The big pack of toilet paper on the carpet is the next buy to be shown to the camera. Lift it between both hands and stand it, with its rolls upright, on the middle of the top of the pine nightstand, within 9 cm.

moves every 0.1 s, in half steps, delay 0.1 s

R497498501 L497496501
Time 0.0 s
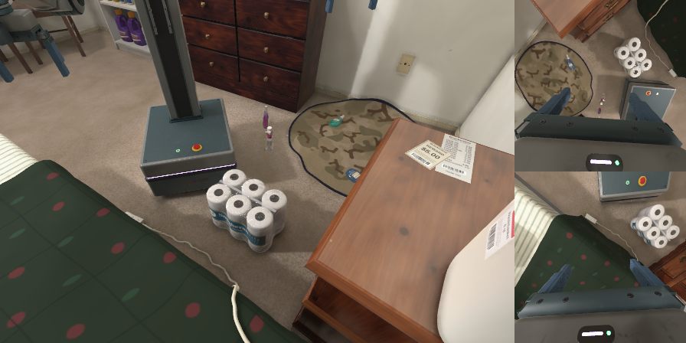C547 R372570389500600500598500521110e354546472 L562549435500600500402500479110e553502524

R514516502501506494500 L505510493497508501500
R537544505502516481500 L515534480494520504500
R560568509504526471500 L524556469491532505500
R569578511506532467500 L529568465490538507500
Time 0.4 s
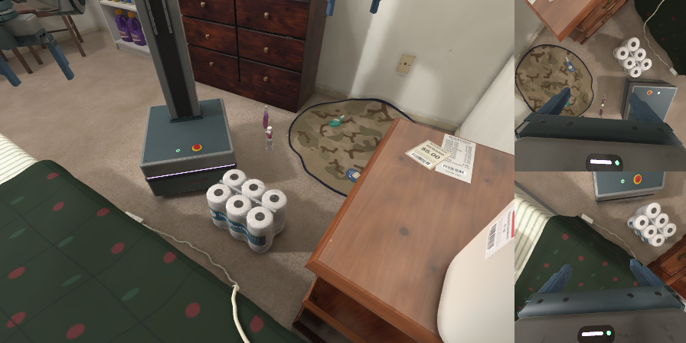C547 R377575389507600501599493514110e354547474 L564554432498600498401498487110e551506523

R572578514508534466500 L526570466490538507500
R571572518510536467500 L521568468491538505500
R567566521512536468500 L515568472489538504500
R564562524512538468500 L509568474490538502500
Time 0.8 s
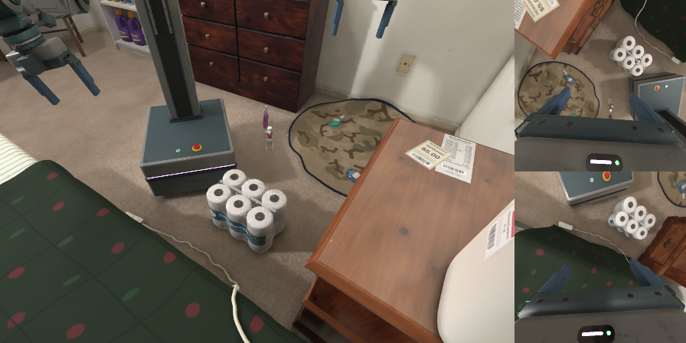C547 R388588392525597503597475494110e356547478 L568565427493600494401494509110e545513517

R559558524514538469500 L506568476492536503500
R557554525516538470500 L502566477493536501500
R555550524517538470500 L499564478493534501500
R552546525517538472500 L494564480493534501500
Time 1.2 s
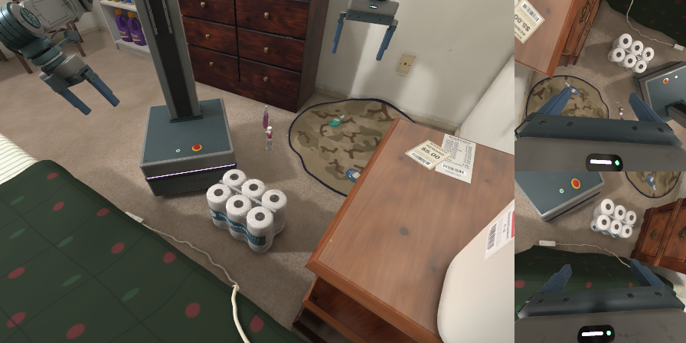C547 R397596395539592504589463475110e356547481 L569575423490599492404493527110e541517513

R550542524518538473500 L491562481493534501500
R548540525519538476500 L488562484493534501500
R543538526521538477500 L485562485495534502500
R542538525521538477500 L483560484495534502500
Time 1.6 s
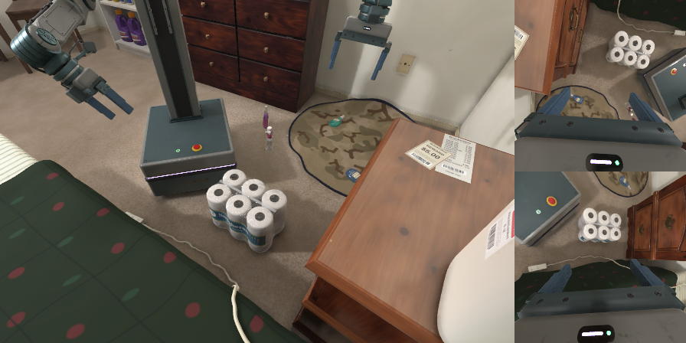C547 R405603399553585504576455453110e357548484 L568586420487599490411493545110e536522507

R538536523521538477500 L479560484496534500500
R535534524523538477500 L474558484494534499500
R533532525524538480500 L473558486494534499500
R531530524524538480500 L470556489495534502500
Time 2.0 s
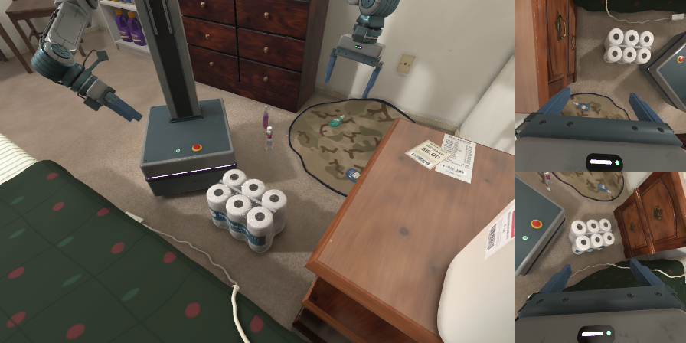C547 R412610403565576501555454430110e357548489 L564598417484598490423494563110e530526501

R530530522524540480500 L468556488495534502500
R527530523526540481500 L466554487495534502500
R523530521525538483500 L464554488496532500500
R521530522527538483500 L461552489496532500500
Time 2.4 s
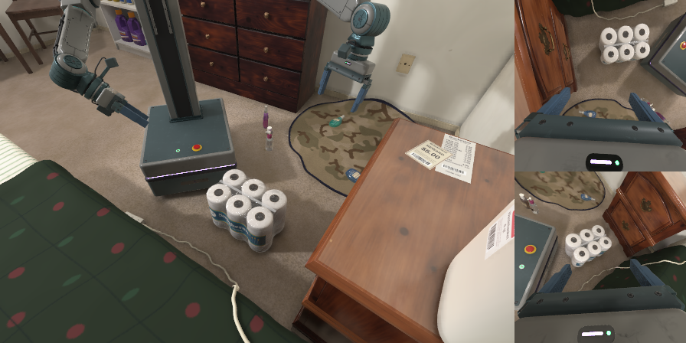C547 R417615406571570497536460416110e358547491 L560606415481598491435495576110e527528497

R519530521527538483500 L459550489496534500500
R516530522527538483500 L457548490495534502500
R514530524527538483500 L454548491495534502500
R512530523528538486500 L454546491495534502500
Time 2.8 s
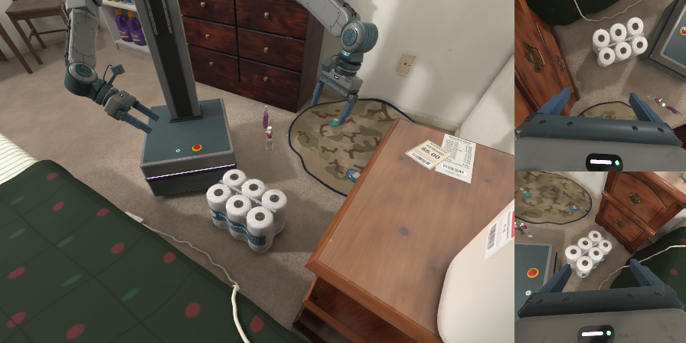C547 R420620409576564492514471405110e358547494 L553615413479597492450496586110e522530491

R510530522528538486500 L449544491495534502500
R508530521528538486500 L449544493495534502500
R506532522528538486500 L447542492495536502500
R505532524530538487500 L447540492495536502500
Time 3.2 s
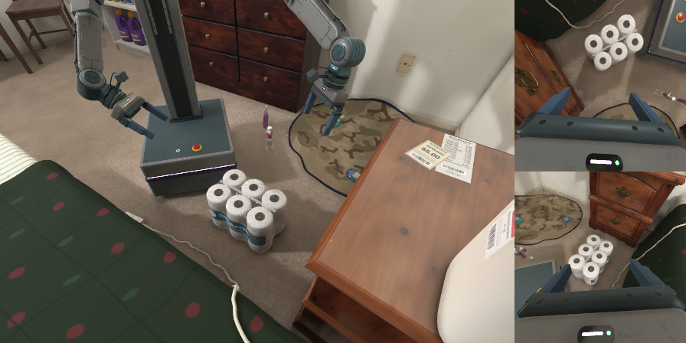C547 R422625413578560485492487401110e359547497 L545623412476597493467498595110e517532487

R502526521524530491500 L455532493497528503500
R501516513516520494500 L470518498497518501500
hold
R499500502 L496498500
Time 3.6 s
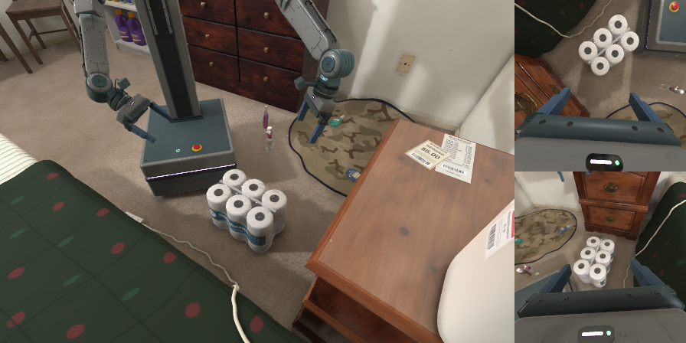C547 R422629416579558480476500403110e359547499 L539628410474596495482500598110e513532482

hold
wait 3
R497496501 L499494502
hold
R497496501
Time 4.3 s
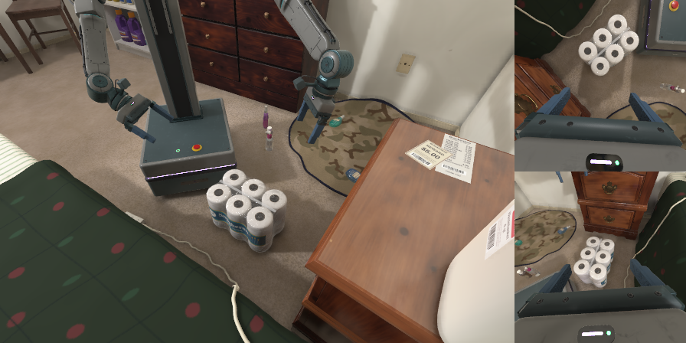C547 R422629416579558480475500403110e359547499 L539628410474596495483500598110e512533482

hold
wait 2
R499502502 L497500501
R499508502e501510498 L497506501e501510498
R497516501e501520498 L497514501e501520498
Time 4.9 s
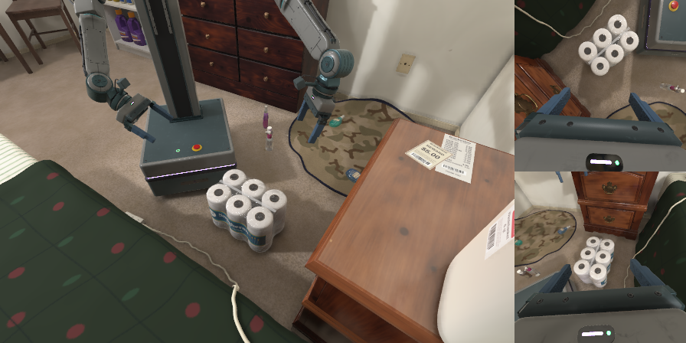C547 R422629416579558480475500403110e359547499 L539628411474596495483500598110e512533482

R498524499e500530500 L499524502e500530500
R498532499e500538500 L499532502e500538500
R499542502e500546500 L499540502e501544498
R499550502e501552498 L497550501e500550496
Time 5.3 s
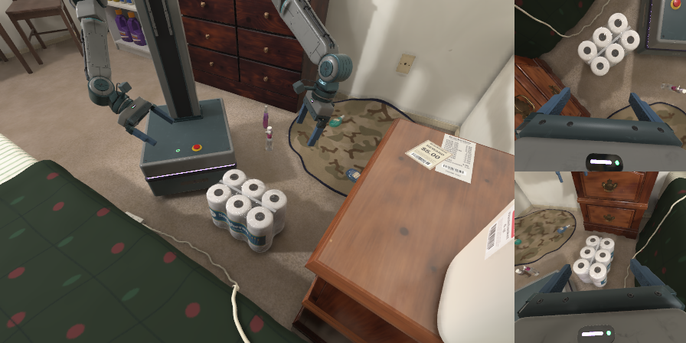C547 R422634416579558480475500403110e359552499 L539632411474596495483500598110e512538482

R499558502e501556494 L498556499e499552493
R500566500e500558489 L498564499e499552487
R498564499e500558491 L500562500e499554488
R498562499e501558494 L499560502e499554493
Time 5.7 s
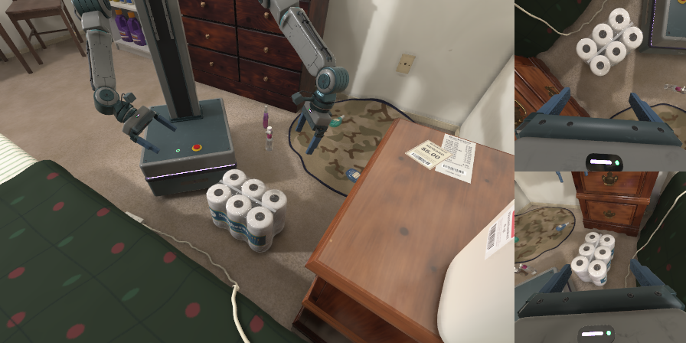C547 R422642416579558480475500403110e359559499 L539641410474596495483500598110e512545482

R497556501e499556497 L499554502e499556497
R499554502e501556498 L499554502e499554497
R499552502e500556500 L499552502e499554497
R499550502e500556500 L499550502e501556498
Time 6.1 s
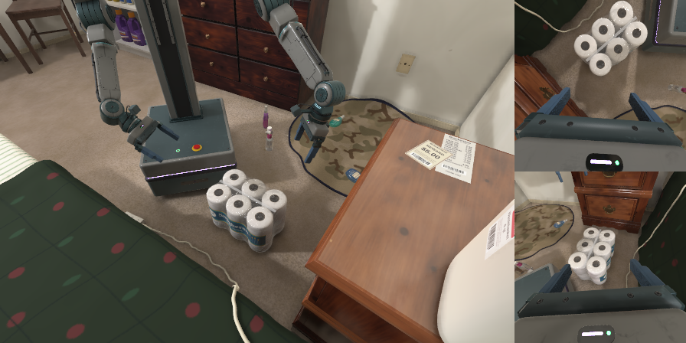C547 R422652416579558480475500403110e359568498 L539651411474596495483500598110e512553481

R500552500e500556500 L497552501e501556498
R500554500e501556498 L499554502e499556497
R500554500e501556498 L499552502e499556497
R499552502e500556500 L500550500e501556498
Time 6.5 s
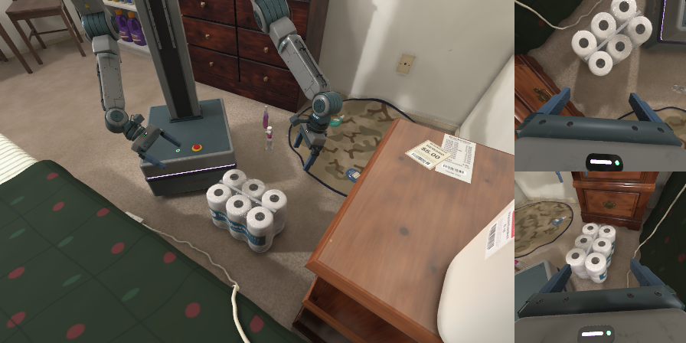C547 R422661416579558480475500403110e359577498 L539660411474596495483500598110e512562481

R499554502e501556498 L500552500e499556497
R499554502e500556500 L499552502e499556497
R498554499e499556497 L497552501e499556497
R498552499e500556500 L497550501e500556500
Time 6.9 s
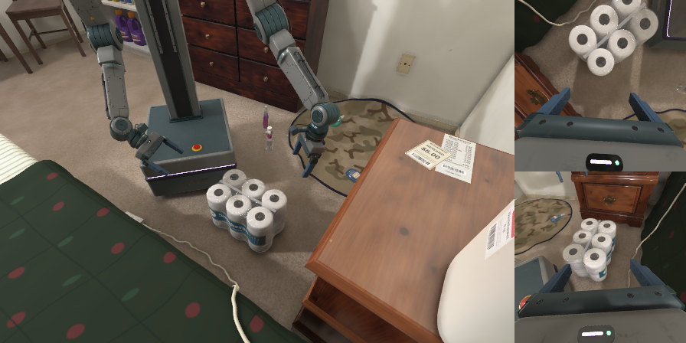C547 R422670416579558480475500403110e359586498 L539668411474596495483500598110e512571481

R498550499e500556500 L498550499e500556500
R499554502e500556500 L500554500e500556496
R499554502e500556500 L500554500e500556496
R499554502e501556498 L500554500e501556498
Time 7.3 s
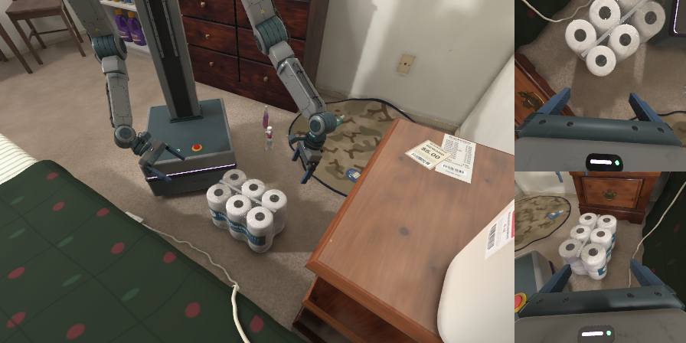C547 R422679416579558480475500403110e359595498 L539677411474596495483500598110e512580481

R500556500e499556497 L499554502e499556497
R500554500e501556498 L499552502e501556498
R500554500e501556498 L499552502e500556500
R500554500e500556500 L500552500e501556498
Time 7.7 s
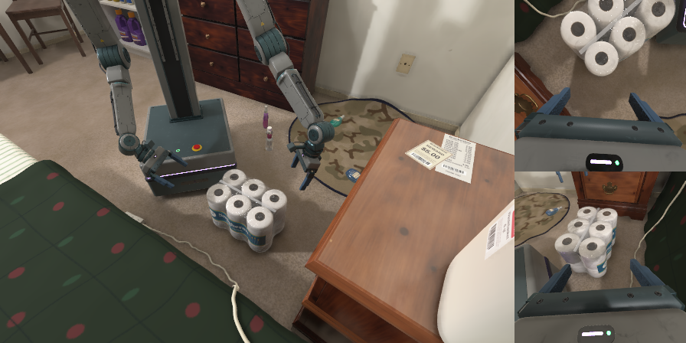C547 R422688416579558480475500403110e359604498 L539687411474596495483500598110e512589481

R499556502e499558497 L500554500e499556497
R499554502e500556500 L500552500e500556500
R497552501e500556500 L499552502e500556500
R498552499e498556499 L497552501e500556500
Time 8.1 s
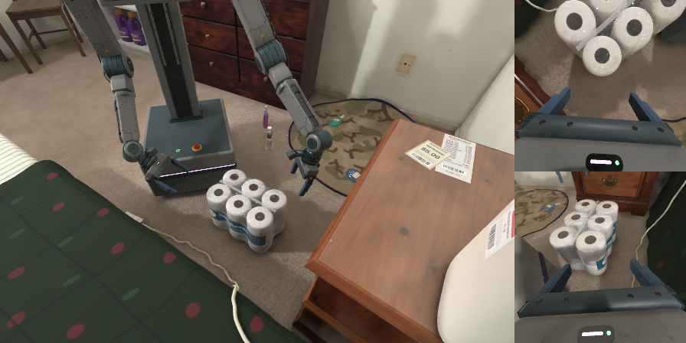C547 R422697416579558480475500403110e359613498 L539696411474596495483500598110e512598481

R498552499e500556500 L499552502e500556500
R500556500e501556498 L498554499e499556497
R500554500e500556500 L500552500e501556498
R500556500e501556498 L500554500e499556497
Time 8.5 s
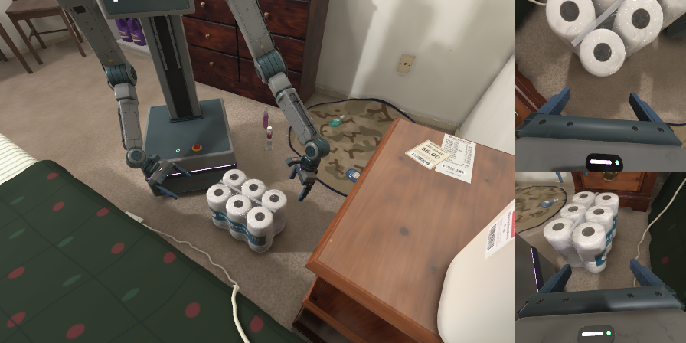C547 R422706416579558480475500403110e359622498 L539704411474596495483500598110e512608481

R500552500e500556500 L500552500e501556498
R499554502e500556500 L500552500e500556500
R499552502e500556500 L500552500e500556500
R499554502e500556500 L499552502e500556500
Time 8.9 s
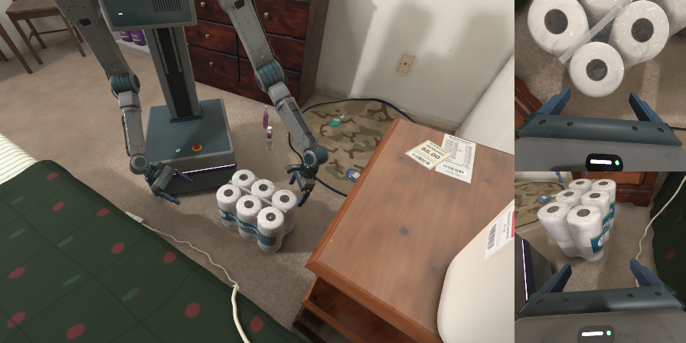C547 R422715416579558480475500403110e359631498 L539713411474596495483500598110e512617481

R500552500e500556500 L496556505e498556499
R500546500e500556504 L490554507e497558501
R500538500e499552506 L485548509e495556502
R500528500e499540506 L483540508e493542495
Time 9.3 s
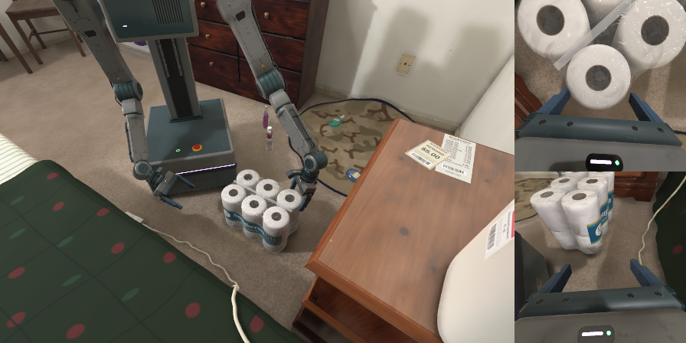C547 R422724416579558480475500403110e359640499 L541721410476597492480503598110e513626483

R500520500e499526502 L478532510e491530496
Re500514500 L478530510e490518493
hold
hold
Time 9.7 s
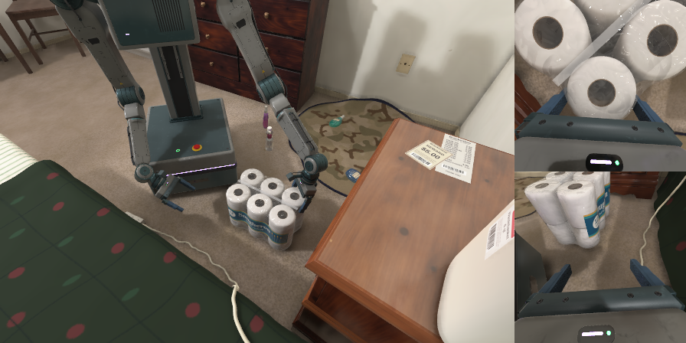C547 R422727416579558480475500403110e359645499 L542723410476597493480503598110e514631484

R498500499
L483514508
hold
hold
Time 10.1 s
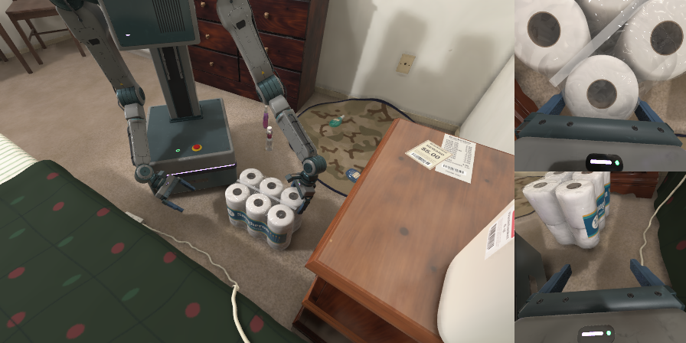C547 R422728416579558480475500403110e359646499 L541725410475597493481502598110e513631483

L508508512505500498500
L524504515506498492500
L521502511507494488500
L504494502506494485500
L480492496
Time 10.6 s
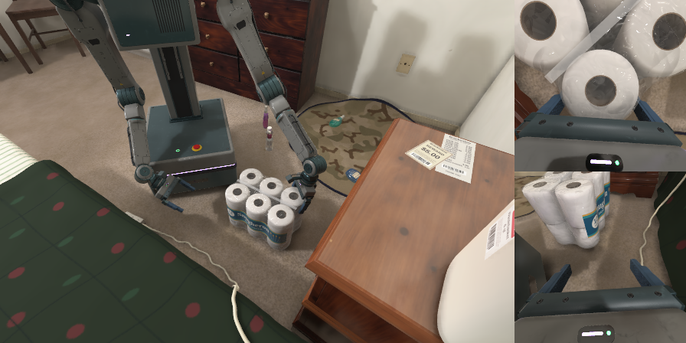C547 R422728416579558480475500403110e359646499 L543726411478597495480501598110e513631483

L466494492501498494500
L474496495
hold
L487498499499502502473
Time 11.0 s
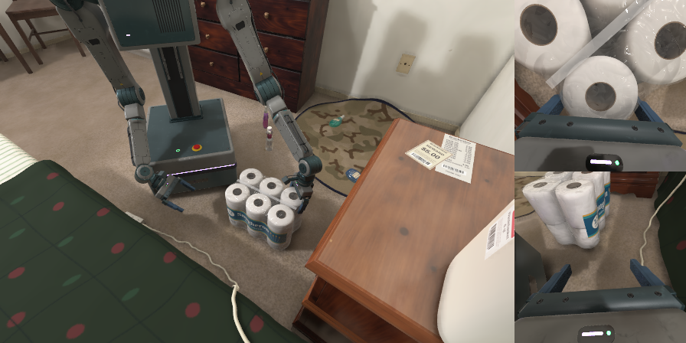C547 R422728416579558480475500403110e359646499 L540725410483599496477500597110e511633485

hold
R499498502
hold
hold
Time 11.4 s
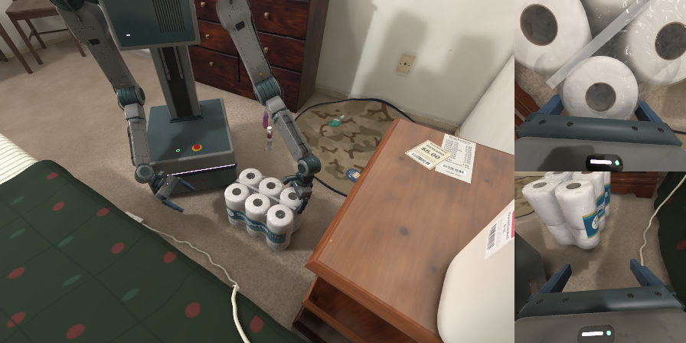C547 R422728416579558480475500403110e359646499 L540725410484599496478500598108e510633485

R500498500 L492498499499498502500
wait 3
L486498516498488504500
R499498497500502500500 L478496534498476504500
L471496551498466505500
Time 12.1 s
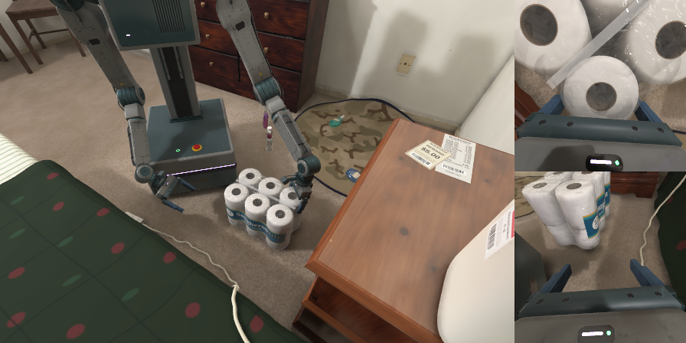C547 R422728416579558480475500403110e359646500 L539725412484599496475500597107e510634488

R500496496500504500500 L465496555497460507500
R499496497 L461494555497458507500
R499496497500504500500 L456494555497456507500
R499496497500504500500 L451494553495454507500
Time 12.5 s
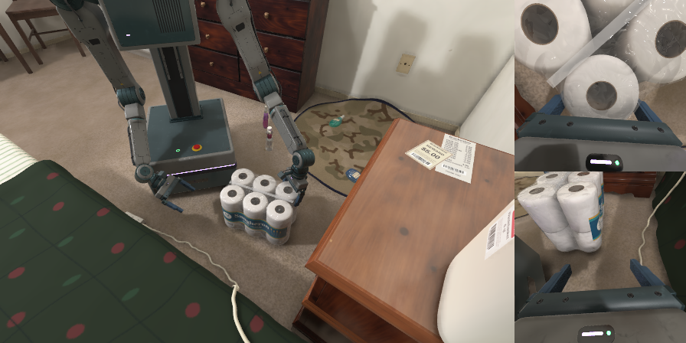C547 R422728415578559478473500404110e359646500 L535725420483598493459500591107e509637499

R500496496500504500500 L447494551495454507500
R500494496500506500500 L440494546495456507500
R498494495 L435494544495456507500
L428494538496456505500
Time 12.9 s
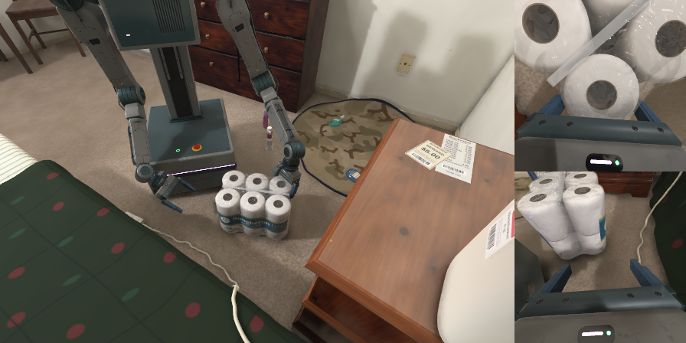C547 R422727415578559477471501404110e359646500 L527725429484598488440500580107e507639513

R499496497498504499500 L424494534496456505500
L418494527496456505500
R500498500500502500500 L415494519496456505500
L409492513494456504500
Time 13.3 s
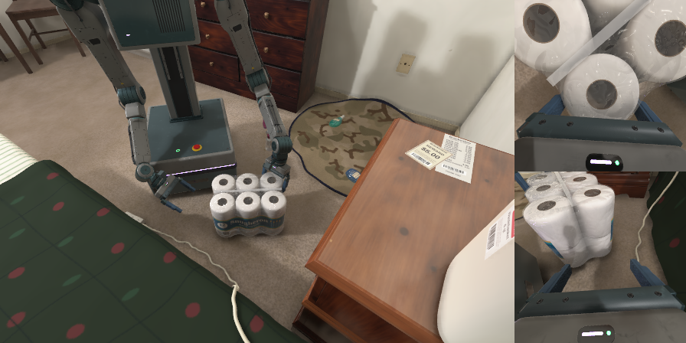C547 R422727414577558475469500405110e360645501 L514725436487598483422500562107e498641527

L405492506494456504500
L400492500491458505500
L397492492494458504500
L403492486492462503500
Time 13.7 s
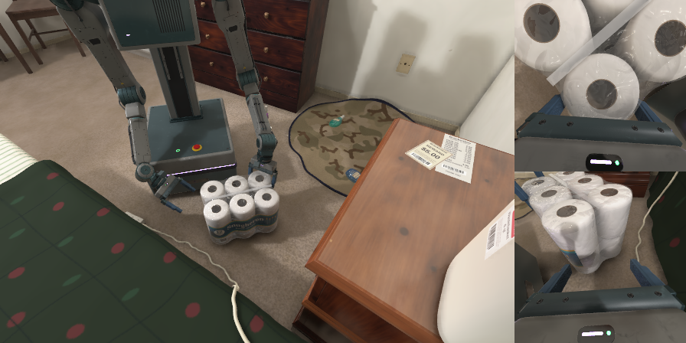C547 R422727414577559475469500405110e360645501 L500726438490597479410500543107e485643532

L414492482494466504500
L441492485495476502500
L466490487
hold
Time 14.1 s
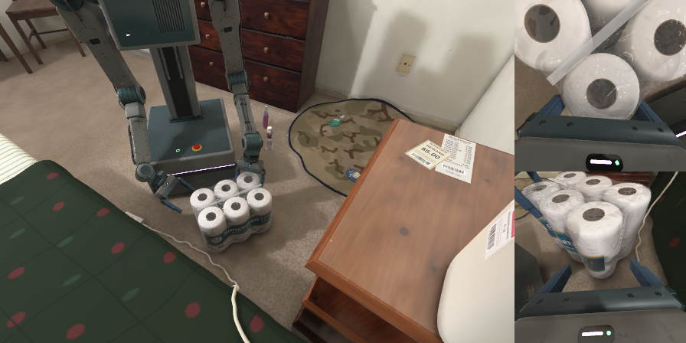C547 R422727414577559475469500405110e360645501 L489726436493597476404500529107e474644533

hold
hold
R519498491500498500500
R541498481
R557496475498496499500
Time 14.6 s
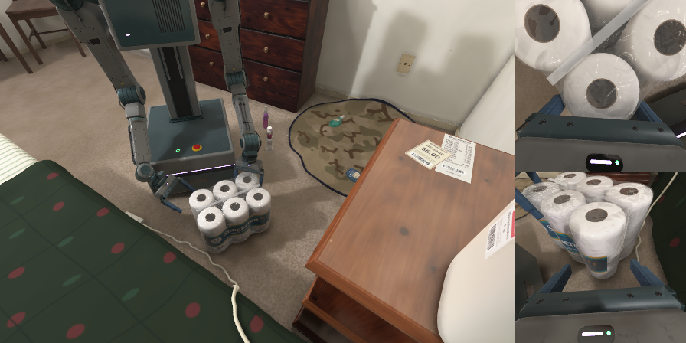C547 R422727414577559475469500405110e360645501 L489726436493597476404500529107e474644533

R561498476
R557496479
R552498481
R546496485
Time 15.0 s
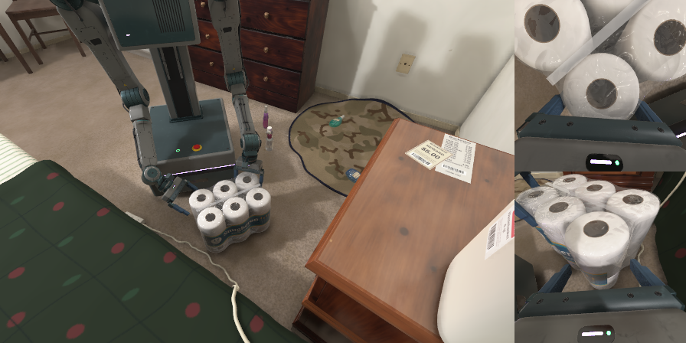C547 R433727410578558476471500404110e368645494 L489726436493597476404500529107e474644533

R538498488
R526496492
hold
hold
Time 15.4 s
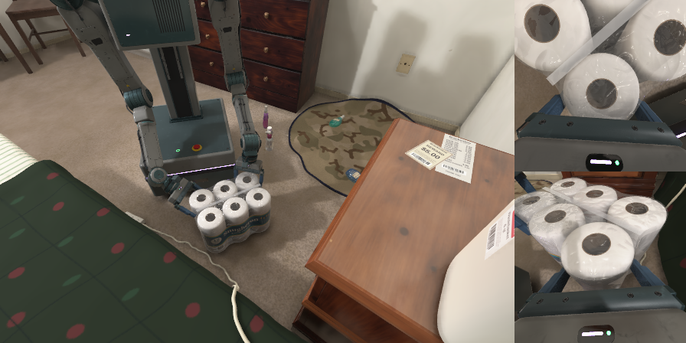C547 R438727408578558476471500404110e371645492 L489726436493597476404500529107e474644533

R503498497500500500473
hold
hold
hold
R504496500 L496490494
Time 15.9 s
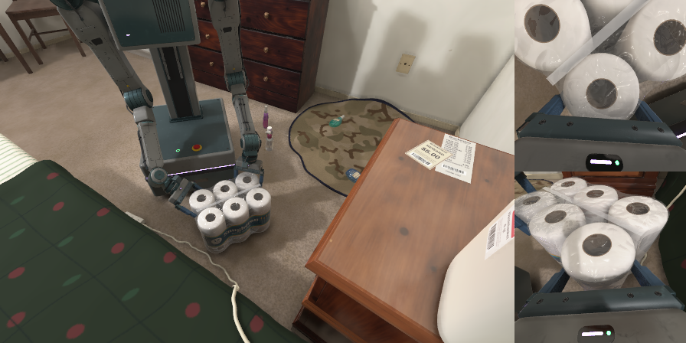C547 R438727408577559477471500404108e371645492 L489726436493597476404500529107e474644533

L491490492
L485492489
L480492485
L477492483
L478492481
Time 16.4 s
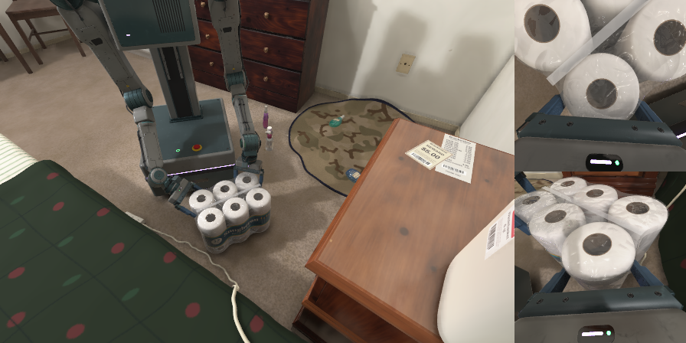C547 R438727408577559477471500404107e370645492 L488726436493597477404500528107e473645533

hold
hold
hold
hold
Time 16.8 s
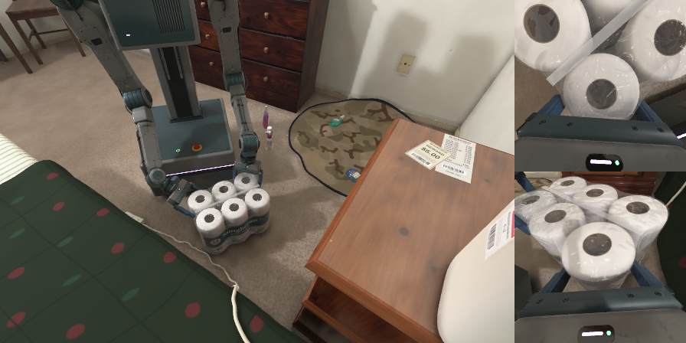C547 R437727407577559477471500404107e370645491 L487726435494597477404500528107e472645532

R516492507 L486486487
R516478507e510480502 L486474487e492482499
R516460507e510462502 L486454487e492464499
R517440505e511446505 L486434487e492448499
R518428504e512442507 L487424485e491444505
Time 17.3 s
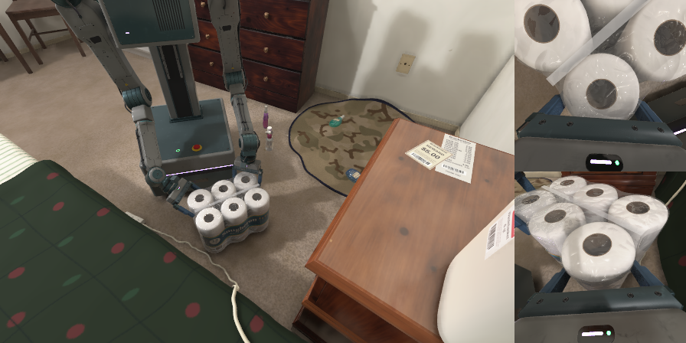C547 R436725407576561478471502404107e370643491 L487723435493598479404499529107e472643531

R518430504e510442507 L486428487e491444505
R518446504e510450502 L486444487e491452500
Re510466502
hold
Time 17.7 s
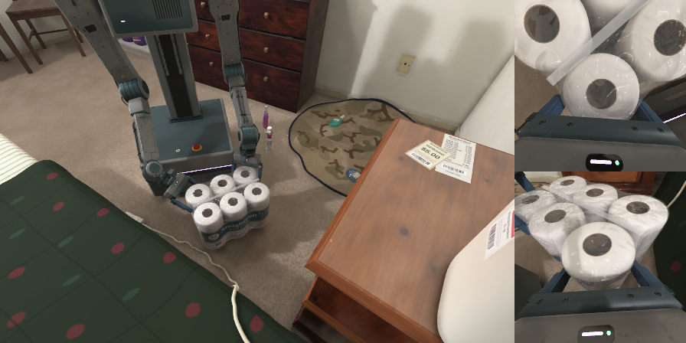C547 R436716407577560478471502404107e370633491 L487714435493597478404500529107e472633531

R519486506
L488484488
hold
hold
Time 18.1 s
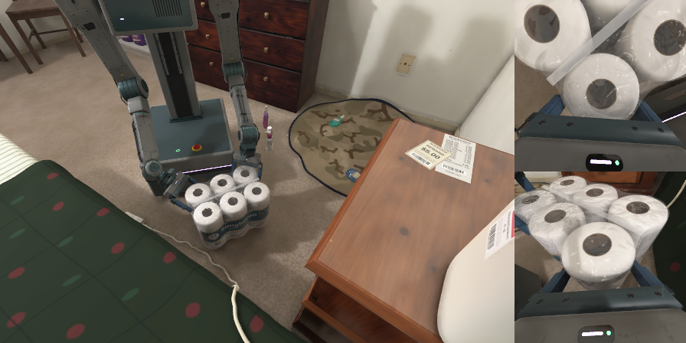C547 R436716407576561478471502404107e370632491 L487714435493597479404499529107e472633531

hold
E511487
E531463
E550441
E556435
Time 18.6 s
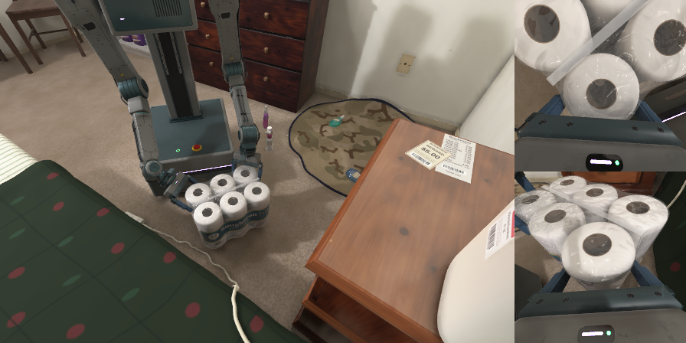C547 R436716407576561478471502404107e370632491 L487714435493597479404499529107e472633531

E542451
hold
hold
hold
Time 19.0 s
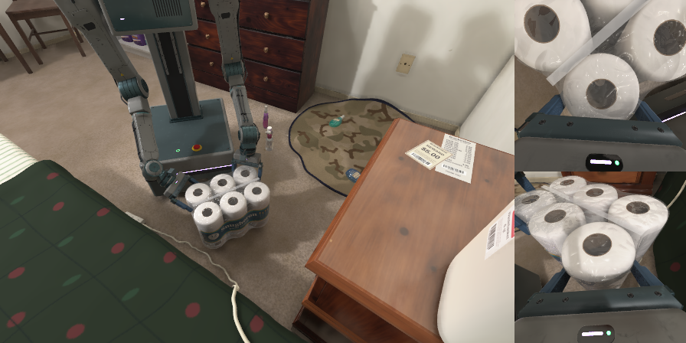C547 R436716407576561478471502404107e370632491 L487714435493597479404499529107e472633531

hold
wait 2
R522470497494498495500 L488466483489498501500
R526450489493496492500 L490448477488496503500
R530428480491496488500 L492426471486494502500
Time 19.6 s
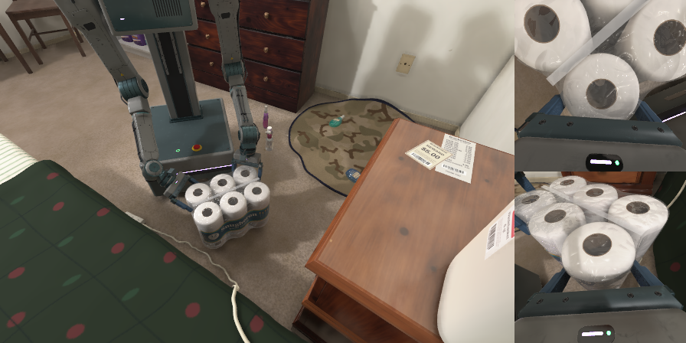C547 R437716407576561478471502404107e370632491 L487714435493597478404499529107e472633531

R532416474490494487500 L493414467485494503500
R532408471491494486500 L494406465485492503500
R533400467491494486500 L494398462482492504500
R532392464492492484500 L494390458481492505500
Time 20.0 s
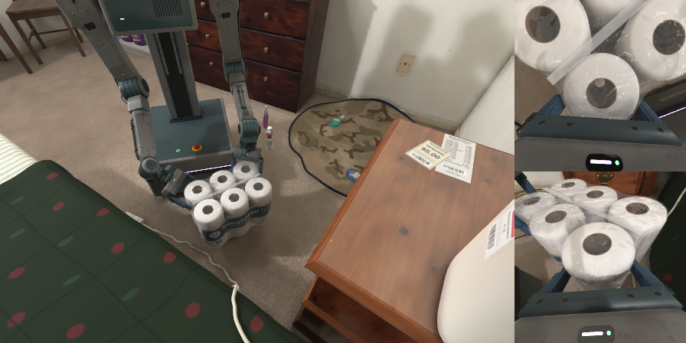C547 R438705403579558480474502403107e371632491 L488704433493597476403500526107e473632533

R532384461492492484500 L493382457479492504500
R532378459492492481500 L491374453479490504500
R533372457492492481500 L490368450478490503500
R532366454492492481500 L490362447478490503500
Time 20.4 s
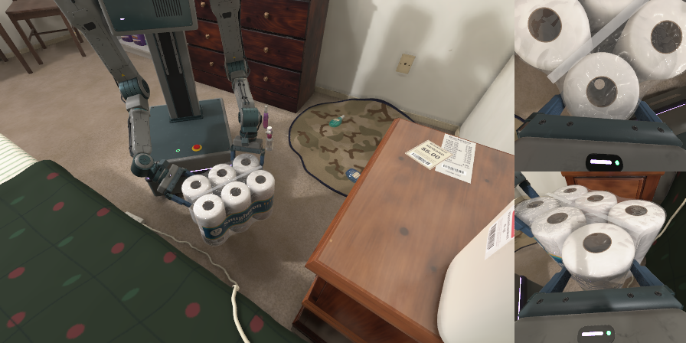C547 R441690396583553483479502402107e372632489 L489688428493595471402499521107e476632533

R532362452493492482500 L491358446478490503500
R532360451493492482500 L491356443476490502500
R532358449492492484500 L491356443476490502500
R532358449492492484500 L491356440476490502500
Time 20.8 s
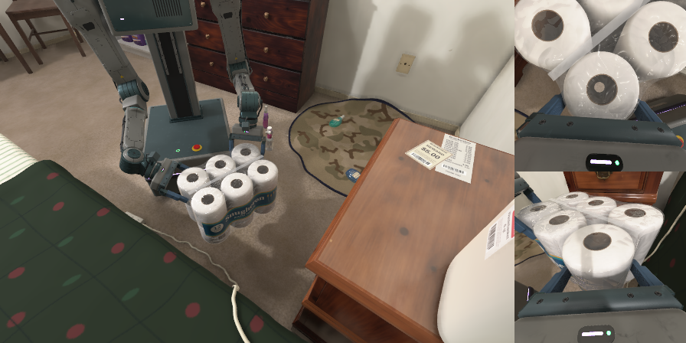C547 R443671388587547487484502401107e373632482 L489669422494593464401499516107e479632530

R532356449492492484500 L491356440478490503500
R532358449492492484500 L492358438478492503500
R532358449492492484500 L493358437477492500500
R532360449492494484500 L494358435477492500500
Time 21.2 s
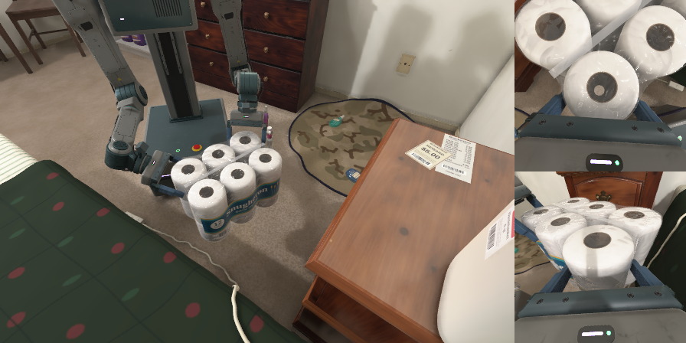C547 R446650378590542491488502401107e375630472 L490649415494591458401499511107e482633521

R533358447492494484500 L495358434477492500500
R534360448494494485500 L498358433477494500500
R536360447493494487500 L501360430477494500500
R539360446493496487500 L503360430478494499500
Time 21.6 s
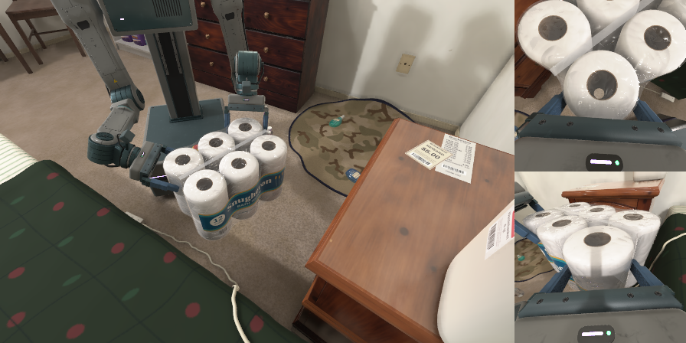C547 R448631368593537493492503400107e377627459 L491629406495588452400499508107e486633506

R540360445491496486500 L506362426478494499500
R543362444491496486500 L510362424478496499500
R547364442493498487500 L514364423478496499500
R551366443493498487500 L521366420480498500500
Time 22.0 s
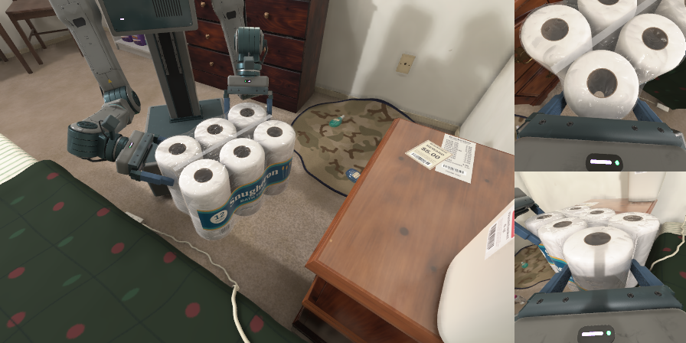C547 R453609356594533496494503400107e381618441 L495607395497584446400500505107e493627483

R555366441493500487500 L526370417480500500500
R559370439493502487500 L533374414480500500500
R563376440491502488500 L540378412480502500500
R568382441491504488500 L546384410480504500500
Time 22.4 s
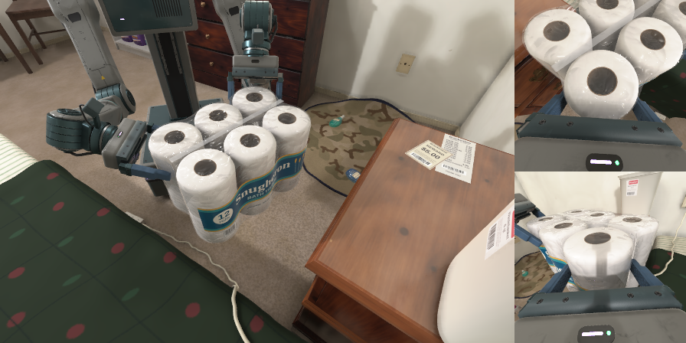C547 R458593346595529495494503400107e384610430 L500592385496581442400499505107e500619470

R572388442491506488500 L552390409480506500500
R577398443491508488500 L560398408480508500500
R583406445492510491500 L566406407481510498500
R589418447492512491500 L573418407481512498500
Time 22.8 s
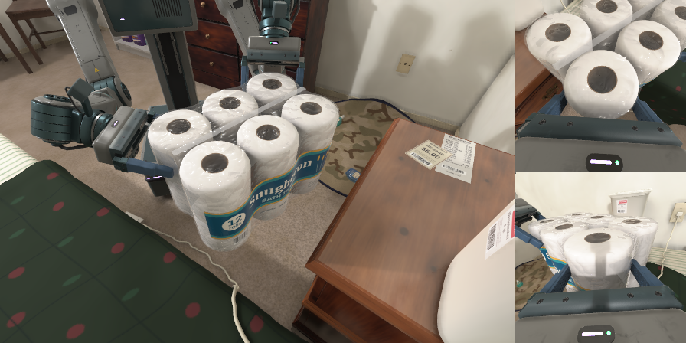C547 R467578334596526492491503400107e389598419 L510577371493578438400499509107e511607458

R592428449490514493500 L578430408483512499500
R592442455492514494500 L581442411484514501500
R592452459492516494500 L581452414484516501500
R590462465492516494500 L576462420484516501500
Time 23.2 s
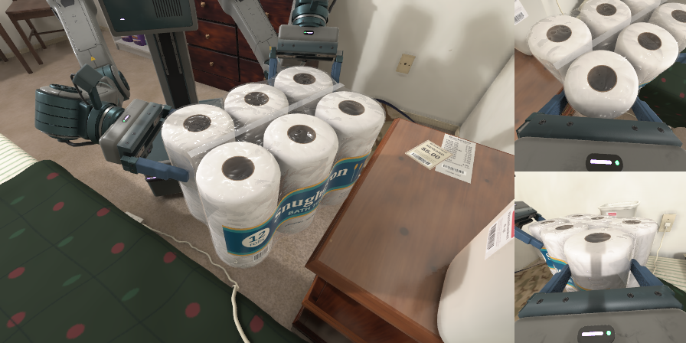C547 R481569323596524483482503402107e396583412 L526568356488575435402499517107e523592450

R587470471492516494500 L574470426484516501500
R583476478492516497500 L567476433486514502500
R579482482492516497500 L562480439487514500500
R573486487492514497500 L555484444487514500500
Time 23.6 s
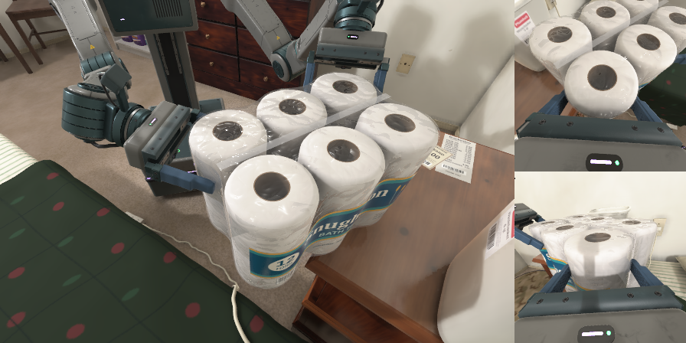C547 R491568316594523476474503403107e400576410 L539567346482573434403499525107e527584447

R569488489492514497500 L549486449487514500500
R560490493491514498500 L541488456489512501500
R555488497493512500500 L532488462490510500500
R540486503 L515484474490508500500
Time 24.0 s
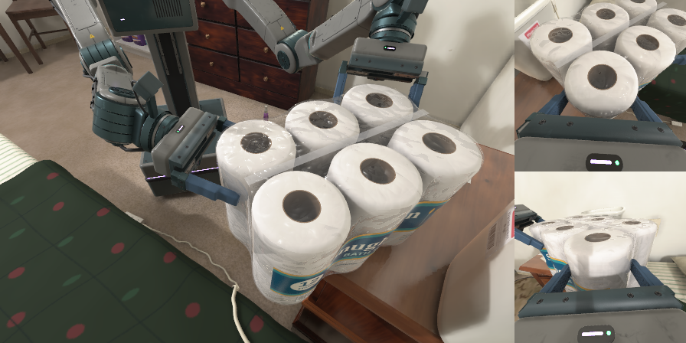C547 R500570312592523469467503406107e405568408 L551568338477572435405499532107e530576443

L499480484
hold
hold
hold
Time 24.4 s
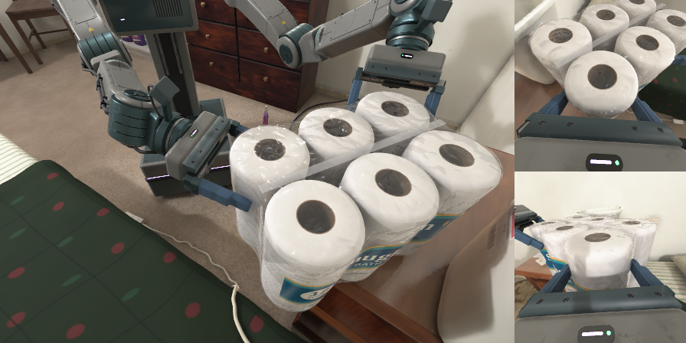C547 R504571311591523466465503407107e406564408 L555569335474571435406498535107e530572441

L482476497
R512486514 L482486497
R512502514 L482500497
R512516514 L482516497
R512526514 L482524497
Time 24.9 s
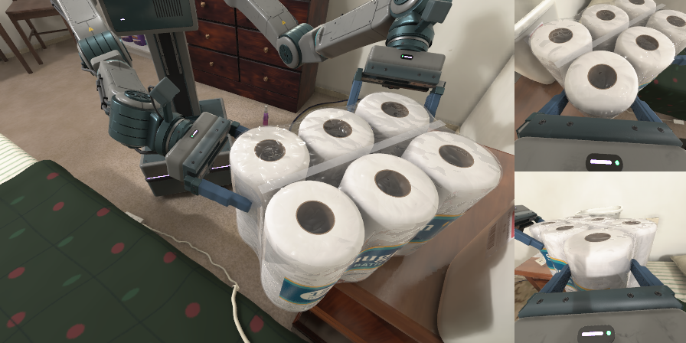C547 R504572311591523466464503407107e406564408 L555570335474571435406498535107e530572442

R512524514 L482522497
R512518514 L482516497
R512508514 L488506499
R512506514 L499506504
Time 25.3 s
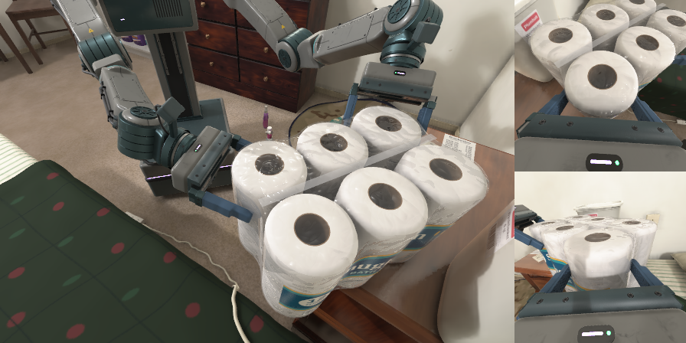C547 R504578311591522466464502407107e406565408 L555577335475571434406500535107e530576444

R513504513497502500510 L506502505
L505498504
R506498509
R501498508
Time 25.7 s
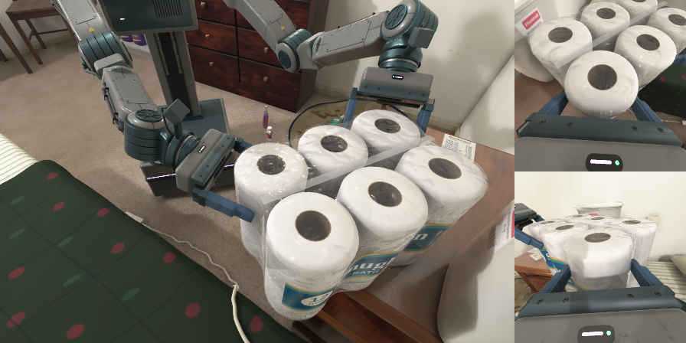C547 R505579312591521464464499407107e406565408 L556579335475569432407502536107e530577445

R493498510
R481498515
R464496520
R445496526
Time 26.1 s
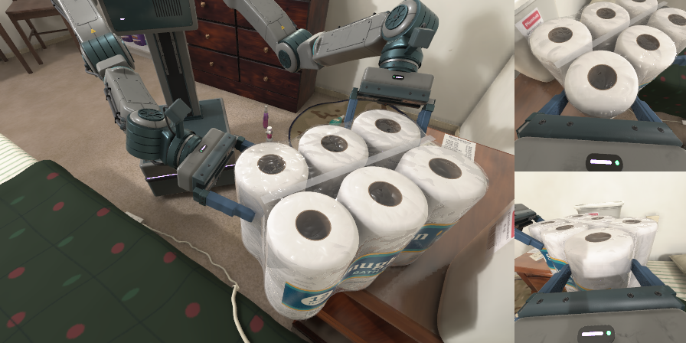C547 R505580312591521464463499407110e407567409 L556579335475569432407502536107e531577445

R430494529 L502492507502494504500
R424496530 L515492517500490503500
R428496528 L531492529500486503500
R438496525 L548492542502482504500
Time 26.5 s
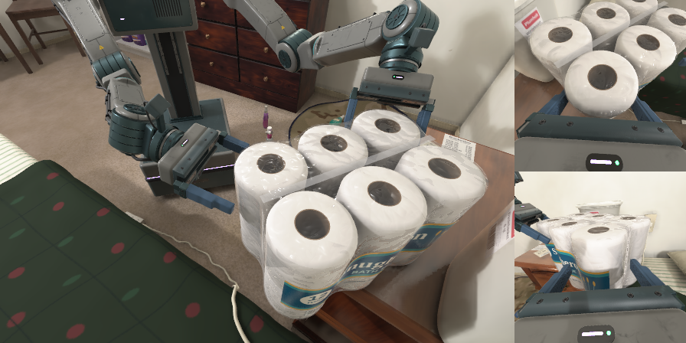C547 R494580316591521464463500407110e403585417 L556579336475569432407502536107e531578446

R456494522 L564490554503478502500
L577488561503476502500
R488494509 L581482565503476500500
L583476566503480500500
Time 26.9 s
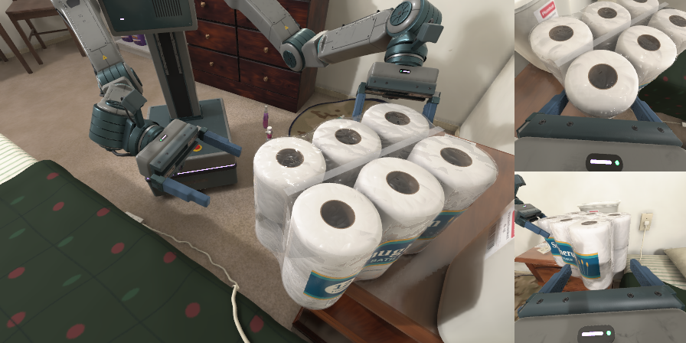C547 R487580319591521464463500407110e401589419 L564579342479570431404500529107e535579451

L584466564501484498500
R496494502 L585458563
L585456560
L587460557497496498500
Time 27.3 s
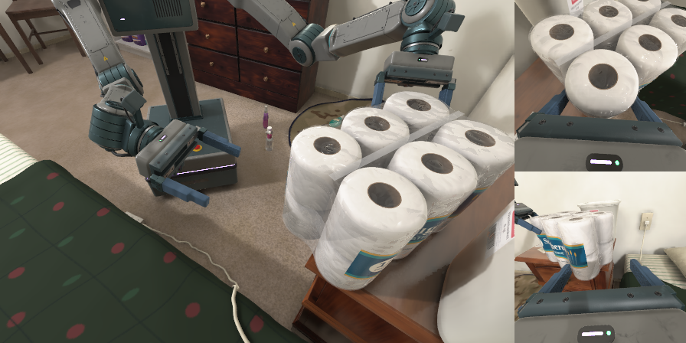C547 R487580319591521464464500407110e401590419 L577578352483572432403499523107e543577459

R496492505 L588466552497498498500
L589472548496500499500
L584474542494498501500
L576476533493494500500
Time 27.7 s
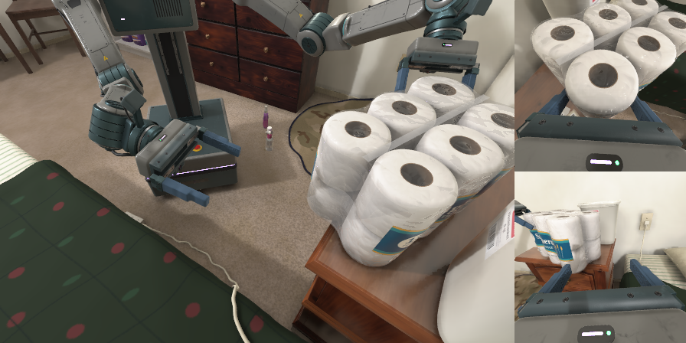C547 R487580319591521464463500407110e401590419 L591575360483572433403500524107e549571463

L563480523
L545488514
L526500509
L512506507
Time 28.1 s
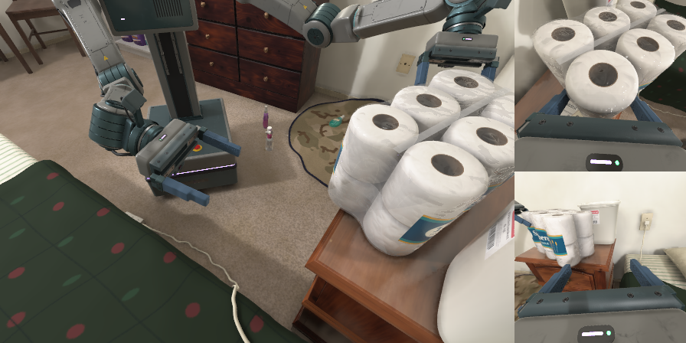C547 R487580319591521464463500407110e401590419 L602574364484571431403500523107e552565463

L505510504
L500510503
L499508502
hold
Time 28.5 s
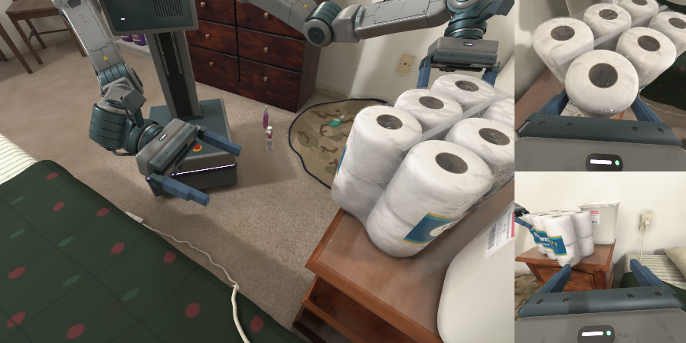C547 R487580319591521464464500407110e401590419 L604577364483570431403500523107e552565464

L498492503497496500500
hold
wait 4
R496492505
hold
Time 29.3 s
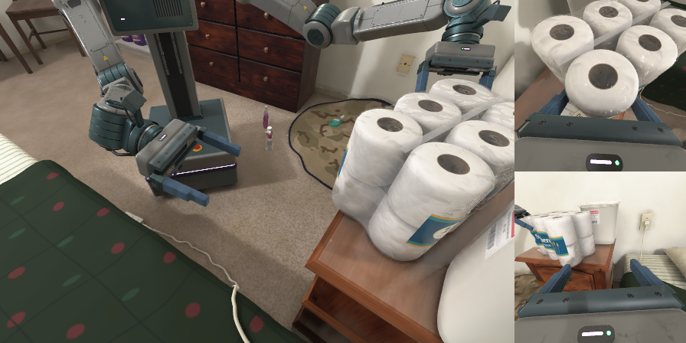C547 R487580319591521464463500407110e401590419 L604578364484571431403500522107e552566465

hold
R495492504
hold
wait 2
L496492499498500499510
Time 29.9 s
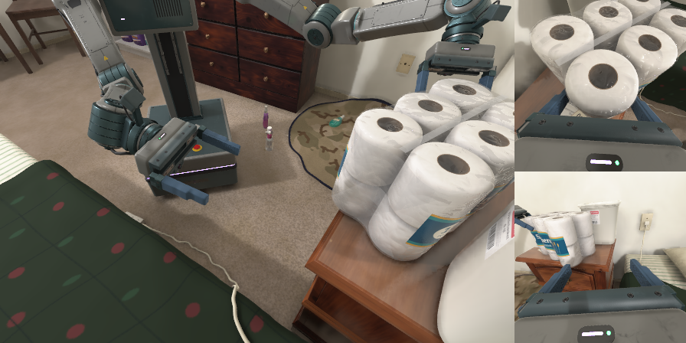C547 R487579320591521464464500407110e401590420 L604578364484571431403500522107e552566465

hold
hold
L496492502
L499500512
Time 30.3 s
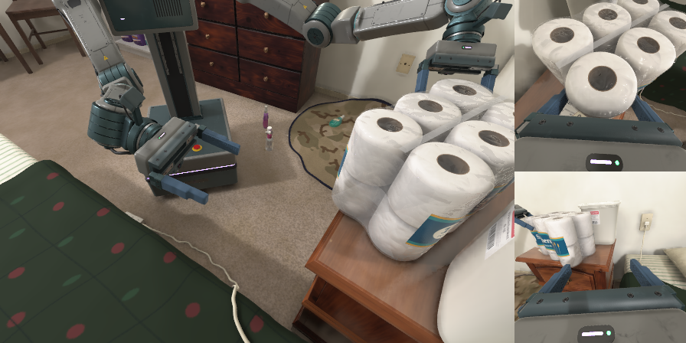C547 R487579320591521464464500407110e401590420 L603577364484570431403500523110e552566464

L505504524
L508500539
L510492556
L513482568
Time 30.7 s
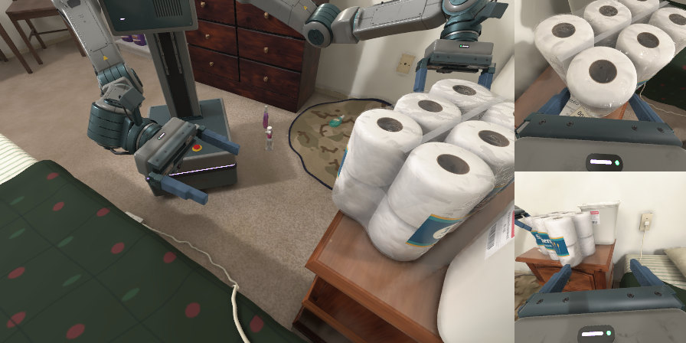C547 R487579320591521464464500407110e401590420 L605578368484570430402500522110e554568469

L515468579
L516454581
L514442577
L511438564
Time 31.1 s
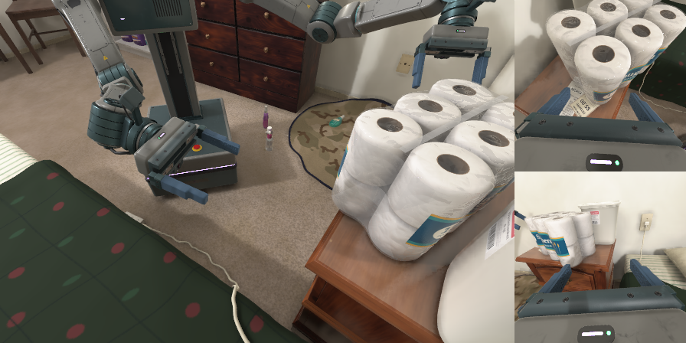C547 R487579320591521464464500407110e401590419 L607572381485570430402501522110e559568481

L508442546
L503454530
L501470516
hold
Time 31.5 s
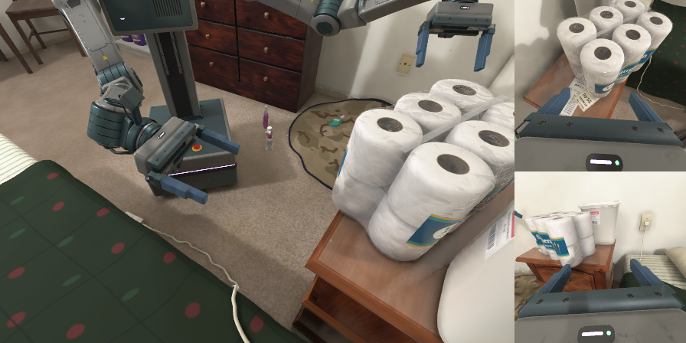C547 R487579320591521464464500407110e401590419 L609565386485570430402500522110e561565485

hold
hold
hold
hold
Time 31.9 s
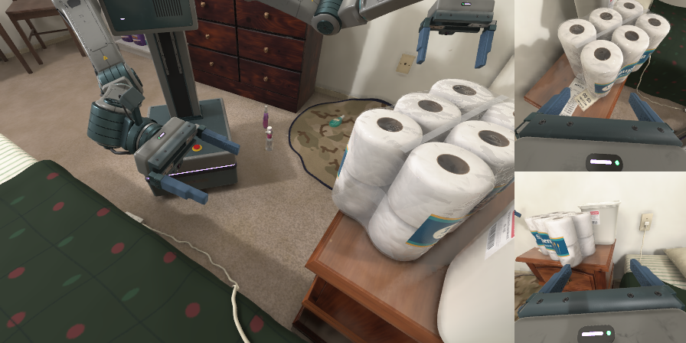C547 R487579320591521464464500407110e401590419 L609564387484570431403500522110e561564485

hold
hold
hold
hold
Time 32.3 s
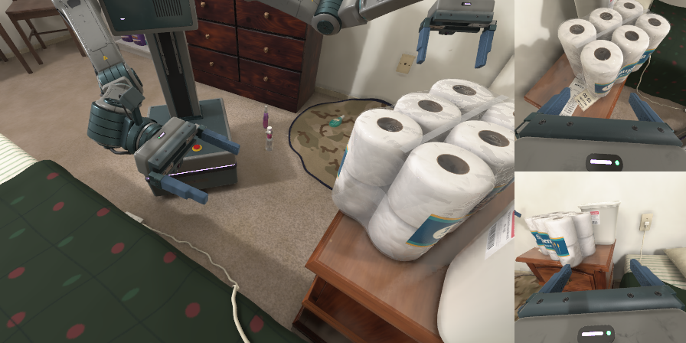C547 R487579320591521464464500407110e401590419 L609564387484570431403500522110e561564485

hold
hold
hold
hold
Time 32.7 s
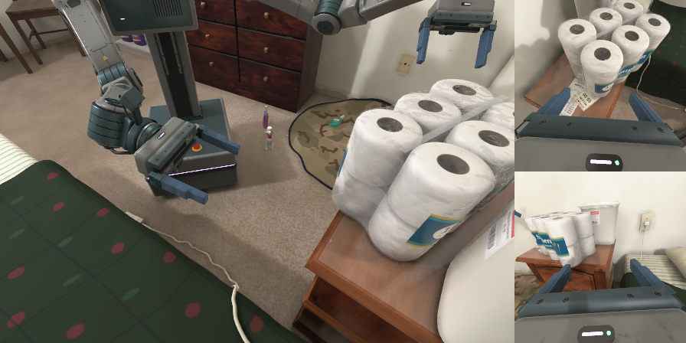C547 R487579320591521464464500407110e401590419 L609564387484570431403500522110e561564485

done
